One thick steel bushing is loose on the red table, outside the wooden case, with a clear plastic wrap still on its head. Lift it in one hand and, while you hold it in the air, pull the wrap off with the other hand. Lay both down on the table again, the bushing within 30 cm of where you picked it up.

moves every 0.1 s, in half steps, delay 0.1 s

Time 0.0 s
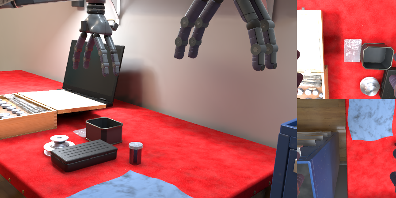C513 R536513410500600500430500572151t522413676i522587676m478587676r478413676e487478320 L456540535500600500570500428151t522588676i522412676m478412676r478588676e351489537

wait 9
Rt500501500i500499500m500499500r500501500 Lt500499500i500501500m500501500r500499500
R499502502502496499500t500509500i500491500m500491500r500509500 L503500495500502500500t500491500i500509500m500509500r500491500
R498504507503490497500t500512500i500488500m500488500r500512500 L505502488500506500500t500488500i500512500m500512500r500488500
R495506512505482494500t500511500i500489500m500489500r500511500e503520495 L509504481502510499500t500489500i500511500m500511500r500489500
R493508517508476493500t500507499i500490499m500490499r500510499e505530494 L512506476501512498500t500492500i500511500m500511500r500489500
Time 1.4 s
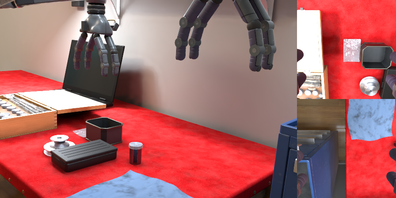C513 R536514411501600502426500568135t522423676i522577676m478577676r478423676e488480320 L457540533500600500568500426135t522577676i522423676m478423676r478577676e352489537

R493512519510470493500t500505500i500489500m500489500r500511500e502530491 L516508468501516498500t500495500i500511500m500511500r500489500
R493512519510468493500t500505500i500489500m500489500r500511500e498528488 L518510461501520498500t500495500i500511500m500511500r500489500
R493512519512468492500t500507500i500488500m500488500r500512500e496526487 L520510454501522498500t500494500i500511500m500511500r500489500
R491512519512468492500t500508500i500489500m500489500r500511500e497526489 L522512454503522497500t500493500i500511500m500511500r500489500
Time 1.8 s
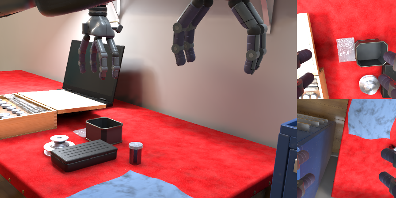C513 R534517415505599510413500550114t522431676i522564676m478564676r478436676e488486318 L461542526502600501557500418114t522569676i522436676m478436676r478564676e356490536

R492510521513468494500t500508500i500489500m500489500r500511500e493520485 L522512454503524495500t500492500i500511500m500511500r500489500
R494512521513466496500t500508500i500488500m500488500r500512500 L522512454501524496500t500492500i500511500m500511500r500488500
R494512521513466496500t500509500i500488500m500488500r500512500 L522512454501524496500t500491500i500512497m500512497r500488497
R494512521514468498500t500509500i500488500m500488500r500512500 L522512454501524498500t500491499i500512491m500512491r500488491
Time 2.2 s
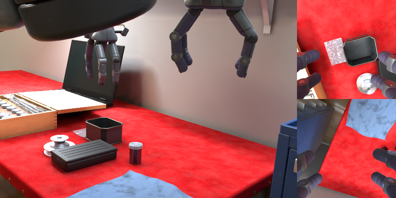C513 R533519420506598521403500526089t522441676i522550676m478550676r478450676e487490315 L466545516505600502542500409091t522559676i522449676m478449676r478550676e360491535

R494512521514468498500t500509500i500488500m500488500r500512500 L522510454501524498500t500491499i500512485m500512485r500488484
R494512521514468498500t500510500i500488500m500488500r500512500 L522512456501522496500t500491499i500511483m500511483r500489483
R494512521515468500500t500512500i500495500m500495500r500505500 L522514456501522496500t500488491i500504492m500504492r500496492
R494512521515468502500t500512500i500495500m500495500r500505500 L522514456499524496500t500488487i500503495m500503495r500497496
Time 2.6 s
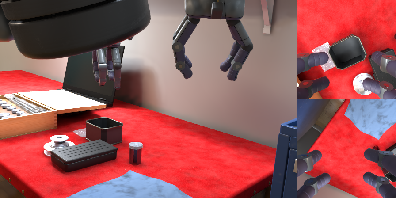C513 R532521424502595530400500505066t522452676i522537676m478537676r478463676e486492314 L471547507507600503527501404065t522549675i522465661m478465661r478535661e364492534

R496514520515468502500t500512500r500503500 L522514454499524496500t500487483r500499498
R496514520515468502500t500504499i500491498m500491498r500509498 L522514454501522496500t500487494i500510495m500510495r500490495
R496512520515468502500t500516495i500473491m500473491r500527491 L522514454501524496500t500502502i500501499m500501499r500499499
R496512520514468504500t500504499i500495499m500495499r500505499 L520516456499524496500t500502498
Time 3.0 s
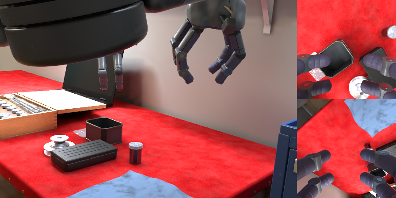C513 R530524430490591541403500477044t522466675i522529675m478529675r478472675e486493314 L476551496511599501507500400040t522530660i522471655m478471655r478528655e371494531

R494512523514466504500t500500501i500508502m500508502r500492502 L520518456499522496500t500500495i500497501m500498501r500503501
R494514523514466504500t500495503 L521518458499522496500t500491496i500512495m500512495r500488495
R496512522512468507500 L520518456498524494500t500501500i500499500m500499500r500501500
R496512522512468507500 L521520458498524494500t500502498m500496501
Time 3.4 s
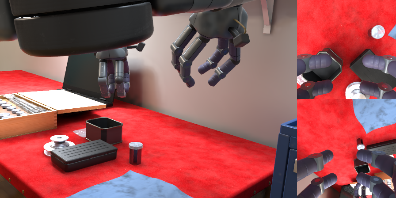C513 R528527435476586545412500453042t522469676i522530675m478530675r478470675e489492318 L481555486513599499490500401035t522529658i522475653m478475653r478525653e376496529

R494512523512468507500 L521522458499524496500t500503498
R494514523511468509500 L521524458499522496500
R497514524511468509500 L519524459499522496500
R497514524511468509500 L518528461499524496500
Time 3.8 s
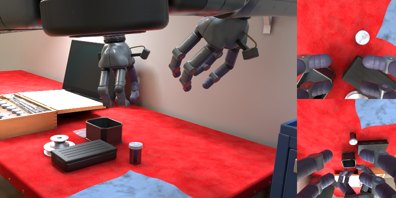C513 R527530440459580544426500433043t522469676i522531675m478531675r478469675e493489326 L486560477515599495472500404044t522532656i522469655m478469656r478531656e381499526

R495512525509468510500 L516534464499522496500
R495512525507468510500 L517538468499518496500
R493514527507470510500 L512540478499512496500
R493518531507474508500 L506538486
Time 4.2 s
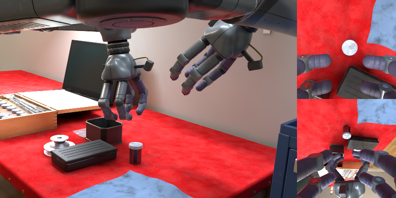C513 R525532444445574538442500418043t522469676i522531675m478531676r478469675e497487334 L490566470517598493459500409044t522532656i522469656m478468656r478531656e385502524

R491518532504484505500 L502528493
R490514528 L499518498
R494506516 L498510501
R497502505
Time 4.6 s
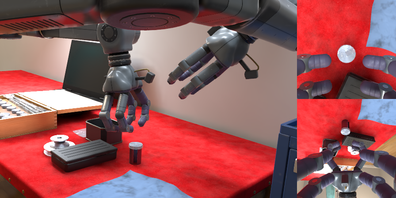C513 R523536451437571533454500411043t522469676i522531675m478531676r478469675e500487345 L490573468517598492457500410044t522532656i522469656m478468656r478531656e385506523

hold
hold
L501510496500496500500
L502522493500490500500
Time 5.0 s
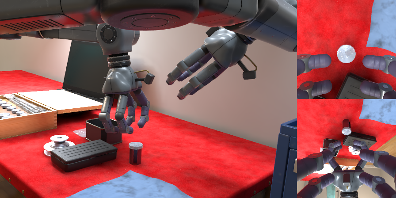C513 R523536451437571533453500412043t522469676i522531675m478531676r478469675e500487344 L491573468518598492457500410044t522532656i522469656m478468656r478531656e386506523

L502540493500482500500
L501552498500478500500
L499556498500482500500
R500500500 L498550501500490500500
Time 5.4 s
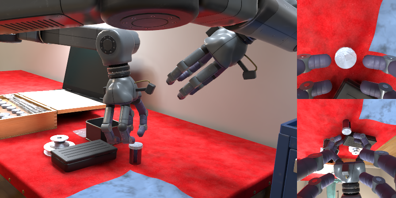C513 R523536451438571533453500412043t522469676i522531675m478531676r478469675e500487344 L491583467518598494470500405044t522532656i522469656m478468656r478531656e387510522

L500540500500496500500
L500530500
L500524500
L498520501
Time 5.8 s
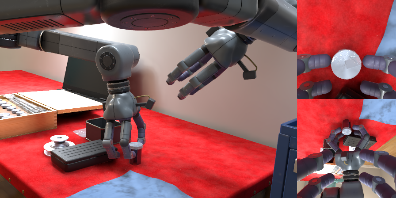C513 R523536451438571533453500412043t522469676i522531675m478531676r478469675e500487344 L491590467518598495473500404044t522532656i522469656m478468656r478531656e387512521

L498512501
hold
L500500500
Lt500498500i500504500m500504500r500496500
Lt500497500i500505500m500505500r500495500
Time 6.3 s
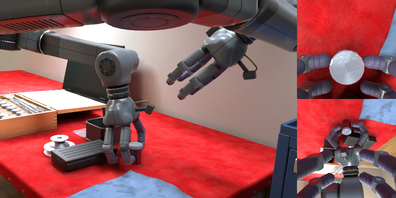C513 R523536451438571533453500412043t522469676i522531675m478531676r478469675e500487344 L491593467518598495472500404043t522532656i522469656m478469656r478531656e387514521

Lt500494500
Li500505500m500505500r500495500
Li500504500m500505500r500495500
Lt500498500i500504500
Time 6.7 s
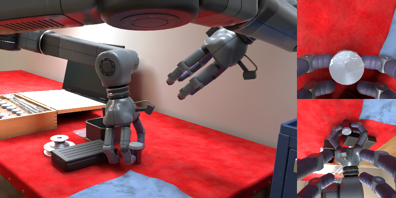C513 R523536451438571533453500412043t522469676i522531675m478531676r478469675e500487344 L491593467518598495472500404032t522526656i522475656m478475656r478524656e387514521

Lt500497500i500499500m500505500r500495500
Lt500497500m500504500r500496500
Lt500502500m500504500r500496500
Lm500504501r500496501
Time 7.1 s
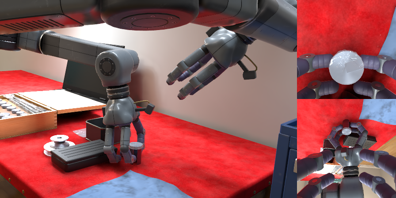C513 R523536451438571533453500412043t522469676i522531675m478531676r478469675e500487344 L491593467518598495472500404032t522524656i522473656m478480655r478519655e387514521

Lm500504501r500496501
Lm500505500r500495500
Lm500505500r500495500
Lm500505500r500495500
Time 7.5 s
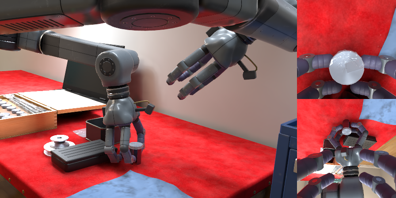C513 R523536451438571533453500412043t522469676i522531675m478531676r478469675e500487344 L491593467518598495472500404034t522527656i522473656m478486656r478514656e387514521

Lm500505500r500495500
Lm500505500r500495500
Lm500505500r500495500
Lt500491498i500508497m500507496r500493496
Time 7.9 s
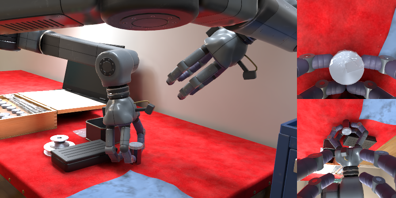C513 R523536451438571533453500412043t522469676i522531675m478531676r478469675e500487344 L491593467518598495472500404034t522527656i522473656m478491656r478509656e387514521

Lt500481492i500523489m500520486r500480486
Lt500496501i500499501m500502500r500498500
Lt500490495i500514494m500514492r500486492
Lt500481488i500528483m500526480r500474480
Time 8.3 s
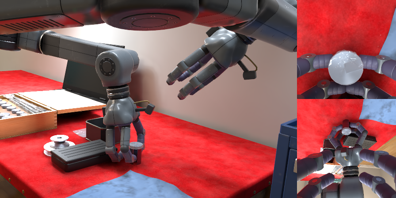C513 R523536451438571533453500412043t522469676i522531675m478531676r478469675e500487344 L491593467518598495472500404028t522522656i522474656m478493656r478507656e387514521

Lt500475482i500537473m500534469r500467469
Li500536475r500467470
Lt500474484i500538475m500534471r500466471
Li500538474
Lt500475483
L500498500
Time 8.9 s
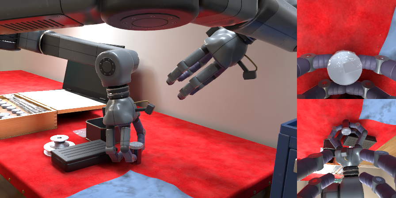C513 R523536451438571533453500412043t522469676i522531675m478531676r478469675e500487344 L491593466518598495472500404026t522520656i522475656m478494655r478506655e387514521

L500486500
R496500501 L500466500
R486500508501498502500 L500438500e498466507
R473504521504496505500 L498418501499500496500
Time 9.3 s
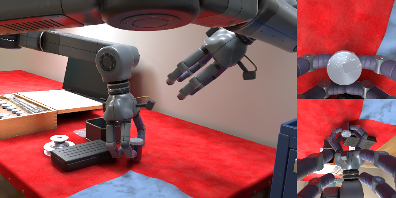C513 R522536452437570533454500411043t522469676i522531675m478531676r478469675e500487345 L491587467518598495472500404026t522520656i522475656m478494655r478506655e387510521

R455510537505492509500e506502521 L490418507495500485500
R438512550506490513500e506498527 L482432518492500473500
R424514560507488515500 L472448533490500467500
R419516566509488516500 L464462540487500464500
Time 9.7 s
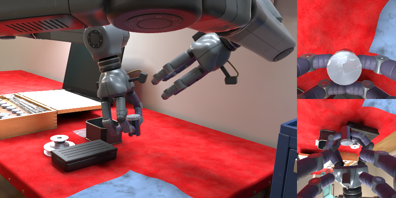C513 R509538462429563530461500408043t522469676i522531675m478531676r478469675e502488350 L488572470535593491473500404026t522520656i522475656m478494655r478506655e374506530

R419518566510488518500 L459476544487500464500
R419518564508488519500 L457484544490500466500
R424516560505490517500e507512550 L459490544490500467500
R433514554507490515500 L462494541491500471500
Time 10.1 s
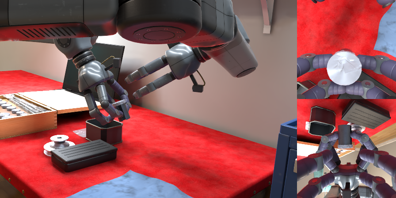C513 R492542476418552526469500405043t522469676i522531676m478531676r478469675e504492361 L480567479558580484473500404026t522520656i522475656m478494655r478506655e347511538

R449510540505492511500 L469498530494500479500
R466508527503496510500 L480498518495500485500
R484504511 L492498507
hold
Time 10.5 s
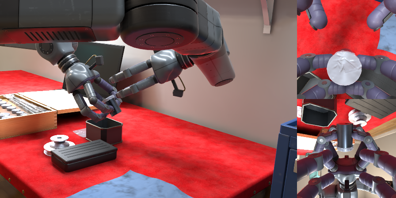C513 R483544482414545523474500404043t522469676i522531676m478531676r478469675e504494367 L476567484567572481473500404026t522520656i522475656m478494655r478506655e335513538

hold
hold
R491504505
R479512508
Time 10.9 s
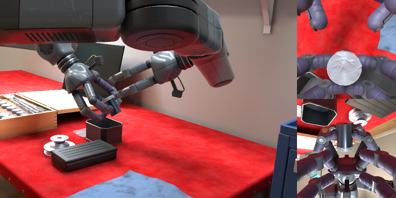C513 R483544482414545524473500404043t522469676i522531676m478531676r478469675e504494367 L476567484567572481473500404026t522520656i522475656m478494655r478506655e334514538

R469518509
R466518510
R469516509
R475512507
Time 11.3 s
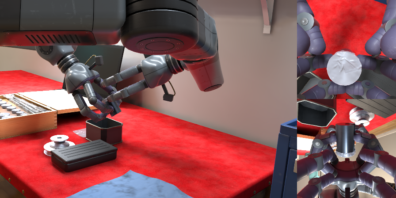C513 R477547484414545524473500404043t522469676i522531676m478531676r478469675e504495368 L476567484567572481473500404026t522520656i522475656m478494655r478506655e334514538

R479510506
R483508505
hold
L498498501
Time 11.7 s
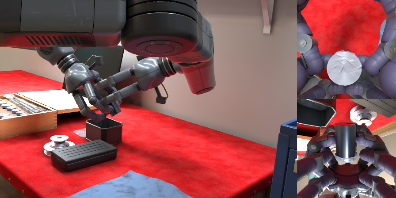C513 R473549485414545524473500404043t522469676i522531676m478531676r478469675e504496368 L476567484567572481473500404026t522520656i522475656m478494655r478506655e334514538

R499500498
Rt500509500i500492501m500492501r500508501
Rt500512500i500489501m500489501r500511501 L500498500
Rt500507500i500493500m500493500r500507500
Rt500504497i500493497m500495497r500505497
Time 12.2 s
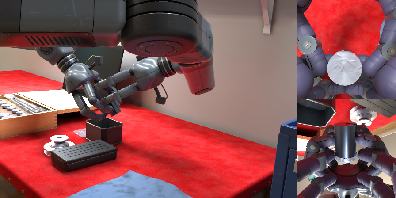C513 R473549485414545524473500404034t522474677i522527677m478526676r478474676e504496368 L476567484567572481473500404026t522520656i522475656m478494655r478506655e334514538

Rt500512493i500480490m500485492r500515492
Rt500521490i500469485m500475487r500525487
Rm500479490r500521490
Rt500524492i500468487m500486495r500514495
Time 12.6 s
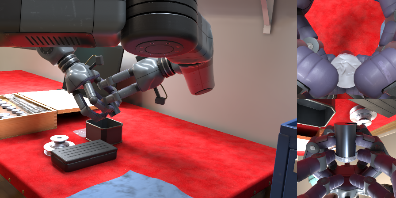C513 R472550485414545524473500404031t522475675i522525675m478509669r478491669e504497368 L476567484567572481473500404024t522519656i522476656m478494655r478506655e334514538

Rt500524491
hold
hold
R498494501
R496490501e499486498
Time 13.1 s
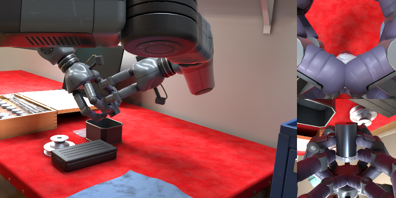C513 R472550485414545524473500404031t522476675i522526675m478507670r478493670e504497368 L476567484567572481473500404024t522519656i522476656m478494655r478506655e334513538

R494486502e499486498
R492484502
R498486501
R506486498t500522491i500466486m500488494r500512494 Lt500484492i500523486m500537469r500463470
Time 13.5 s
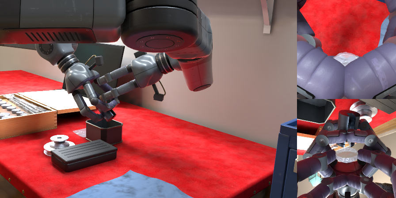C513 R471547486414545524473500404031t522476675i522526675m478507670r478493670e504494368 L476567484567572481473500404000t522507647i522492647m478494655r478506655e334513538

R517482495 Lt500486494i500521488r500463469
R528476489 Li500522487m500537468
R540470486 Lt500485490i500525483m500537466r500462467
R542468487
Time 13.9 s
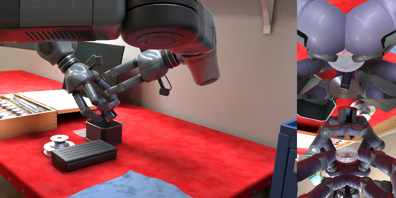C513 R477542484414545524473500404031t522476675i522526675m478507670r478493670e504493367 L476567484567572481473500404000t522505650i522492651m478494657r478506657e334513538

R536472489 Lt500484489
R527478492 Li500525481
R515488495
hold
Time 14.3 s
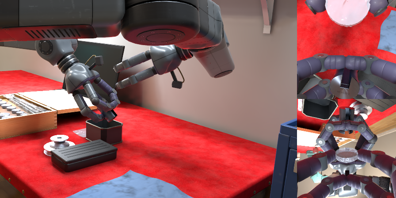C513 R483537482414545524473500404031t522476675i522526675m478507670r478493670e504492367 L476567484567572481473500404000t522505651i522492651m478494657r478506657e334513538

Li500526480
hold
R499500498 L500498500
R503504497499500498500 L509502508
R508508493499498498500 L518506518
R518514490499496498500 L530510531
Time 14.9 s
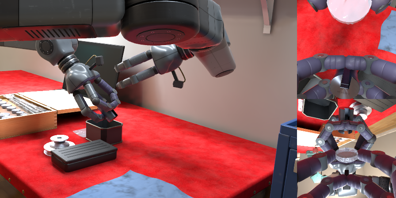C513 R484538482414546524473500404031t522476675i522526675m478507670r478493670e504492367 L477567485567572481473500404000t522505651i522492651m478494657r478506657e335514538

R523522487499494498500 L541514540
R530528483499492496500 L549516546
R535532479498490494500e499500519 L550518550501500502500
R539536476498490494500 L547514546504498513500e555496494
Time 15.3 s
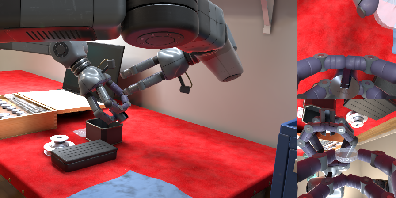C513 R489542479414547520477500403031t522476675i522526675m478507670r478493670e504494369 L485570493567572481473500404000t522505651i522492651m478494657r478506657e340516538

R541538475500490494500 L543510539509498524500e575476492
R541542475500488494500 L541506532513500530500
R539548476498488494500 L538510528515500531500
R532550482498490492500 L536506529515498529500
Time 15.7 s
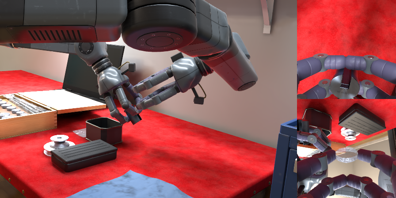C513 R499552473415551512486501401031t522476675i522526675m478507670r478493670e504496375 L495575503552584486473501404000t522505651i522492651m478494657r478506657e360512535

R525554484498490492500 L534506531513498530500
R517556489500488494500 L534508531514498531500
R509562495500488494500 L538510528514498531500
R504564499500490494500 L537514526514498531500
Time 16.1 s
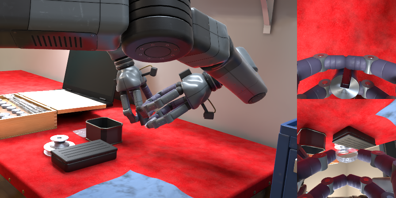C513 R504564470417555505494500400031t522476675i522526675m478507670r478493670e503501381 L502577510531595495473504404000t522505651i522492651m478494657r478506657e380508527

R500562500 L533520526515498531500
R498554501499498498500 L530522522515498529500
R498546499499498498500e496514516 L524526518514498525500
R498538499 L518526511510498520500
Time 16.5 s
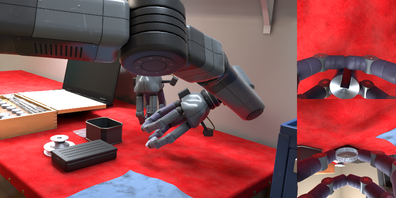C513 R504577470418557501498500400031t522476675i522526675m478507670r478493670e502506385 L509582516509600504473506404000t522505651i522492651m478494657r478506657e399506511

R498528501 L509526508509498516500
R500522500 L504522505507498508500
R500516500 L501520502503500503500
R498512501 L500518500
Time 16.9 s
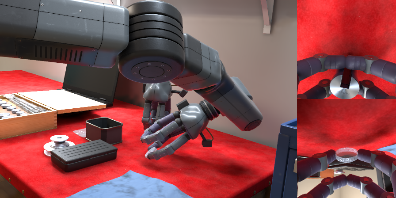C513 R504584470418557501499500400031t522476675i522526675m478507670r478493670e502509387 L510588517498600508473508404000t522505651i522492651m478494657r478506657e407509501

R498510501 L500516500502500499500
R500506500 L500508500
hold
hold
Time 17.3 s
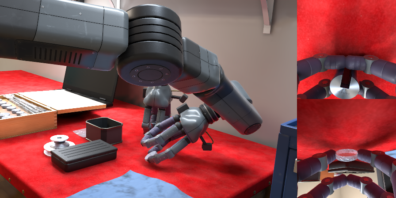C513 R505585470418557501499500400031t522476675i522526675m478507670r478493670e502509387 L510591517498600509473508404000t522505651i522492651m478494657r478506657e407510500

hold
hold
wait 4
L498498501
L498500501
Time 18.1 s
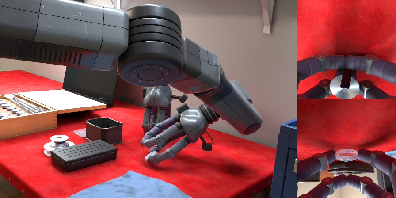C513 R505585470418558501499500400031t522476675i522526675m478507670r478493670e502509387 L510591517498600509473508404000t522505651i522492651m478494657r478506657e407510500

hold
Rt500517494i500474490m500491496r500509496 L499502498i500525481m500537467r500463467
Rt500506499i500491498m500497499r500503499 Lt500494494i500515489m500525479r500475479
R498502501t500499500i500501500m500501500r500499500 Lt500512502i500494500m500497494r500503494
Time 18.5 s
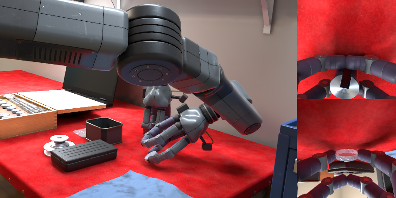C513 R504585470418558501499500400031t522476675i522526675m478507670r478493670e502509387 L510591517498600509473508404000t522505651i522492651m478494657r478506657e407510500

Rt500498500i500502500m500502500r500498500 Lt500526506i500477505m500476499r500524499
Rt500497499i500503500m500503500r500497500 Lt500526506i500473506m500473500r500526500
Rt500496500i500503500m500504500r500496500 Lt500520504i500476505m500475502r500525502
Rt500491500i500509500m500518504r500482504 Lt500507502i500491501m500489501r500511501
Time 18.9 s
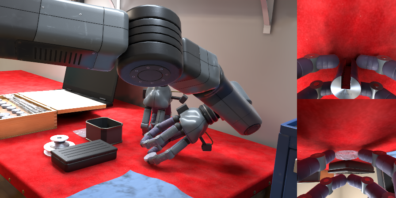C513 R504586470418558501499500400038t522472675i522529676m478510670r478490670e502510387 L510592517498600509473508404040t522530656i522471656m478473656r478527655e407510500

Rt500494501i500506500m500520505r500480505 Lt500501501i500499500m500497500r500503500
Rt500497500i500503500m500518504r500482504 Lt500499500r500499500
Rm500510502r500490502 Lt500499498m500501500
R500498500m500506501r500494501 L500498500t500499498
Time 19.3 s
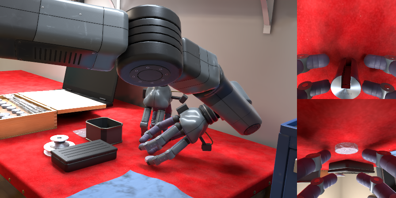C513 R504586470418557501499500400050t522466676i522535676m478530675r478470675e502510387 L510592517498600509473508404049t522534658i522466656m478466656r478534656e407510500

R502492499 L500490500
R504484499t500499500 L498482501
R506474498 L498470501
R510464499 L498458501
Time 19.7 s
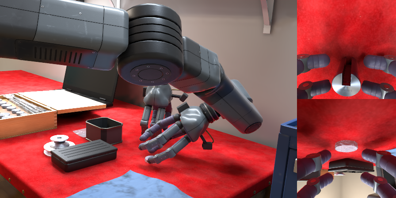C513 R505583470418557501499500400050t522466676i522535676m478534676r478466676e502508386 L510589517498600509473508404047t522533656i522467656m478467656r478533656e407508501

R519448501 L500438500
R525434501 L498420501
R533426498 L491410497
R539424499e496476516 L481410493
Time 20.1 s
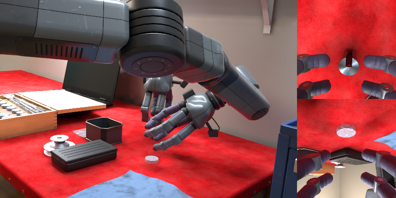C513 R509571470418558501499500400050t522465676i522535676m478534676r478466676e502504387 L510574517498600509473509404047t522533656i522467656m478467656r478533656e405501505

R535430500e498478521 L469422488
R530438502e494482521 L461440487
R523456499 L464460490
R515470500 L474474491
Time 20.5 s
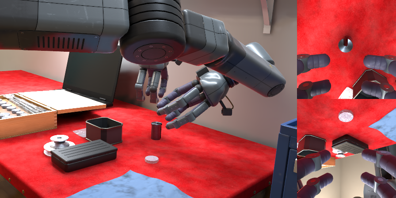C513 R517558470418558501498500400050t522465676i522535676m478534676r478466676e501500390 L504560515499600510473509404047t522533656i522467656m478467656r478533656e399494511

R508486500 L488488493
hold
hold
hold
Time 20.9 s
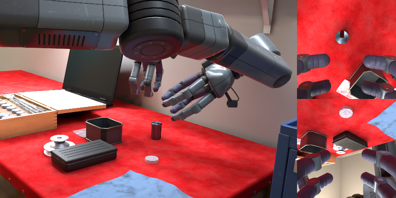C513 R519554470418558501499500400050t522465676i522535676m478534676r478466676e501500391 L501556514498600509473508404047t522533656i522467656m478467656r478533656e396492514

R498500499
hold
hold
hold
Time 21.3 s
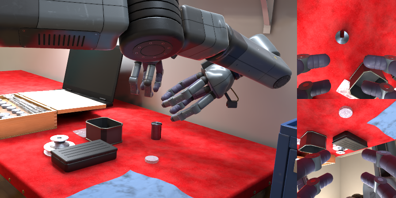C513 R519554470418558501499500400050t522465676i522535676m478534676r478466676e501500391 L501556514498600509473508404047t522533656i522467656m478467656r478533656e396492514

hold
hold
hold
hold
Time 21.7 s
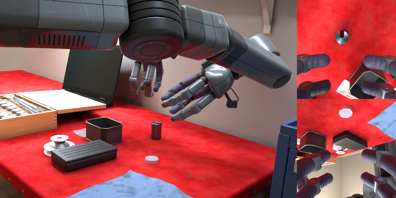C513 R519554470418558501499500400050t522465676i522535676m478534676r478466676e501500391 L501556514498600509473508404047t522533656i522467656m478467656r478533656e396492514

hold
hold
hold
hold
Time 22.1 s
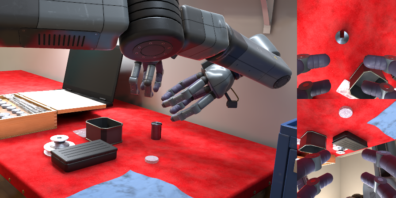C513 R519554470418558501499500400050t522465676i522535676m478534676r478466676e501500391 L501556514498600509473508404047t522533656i522467656m478467656r478533656e396492514

done
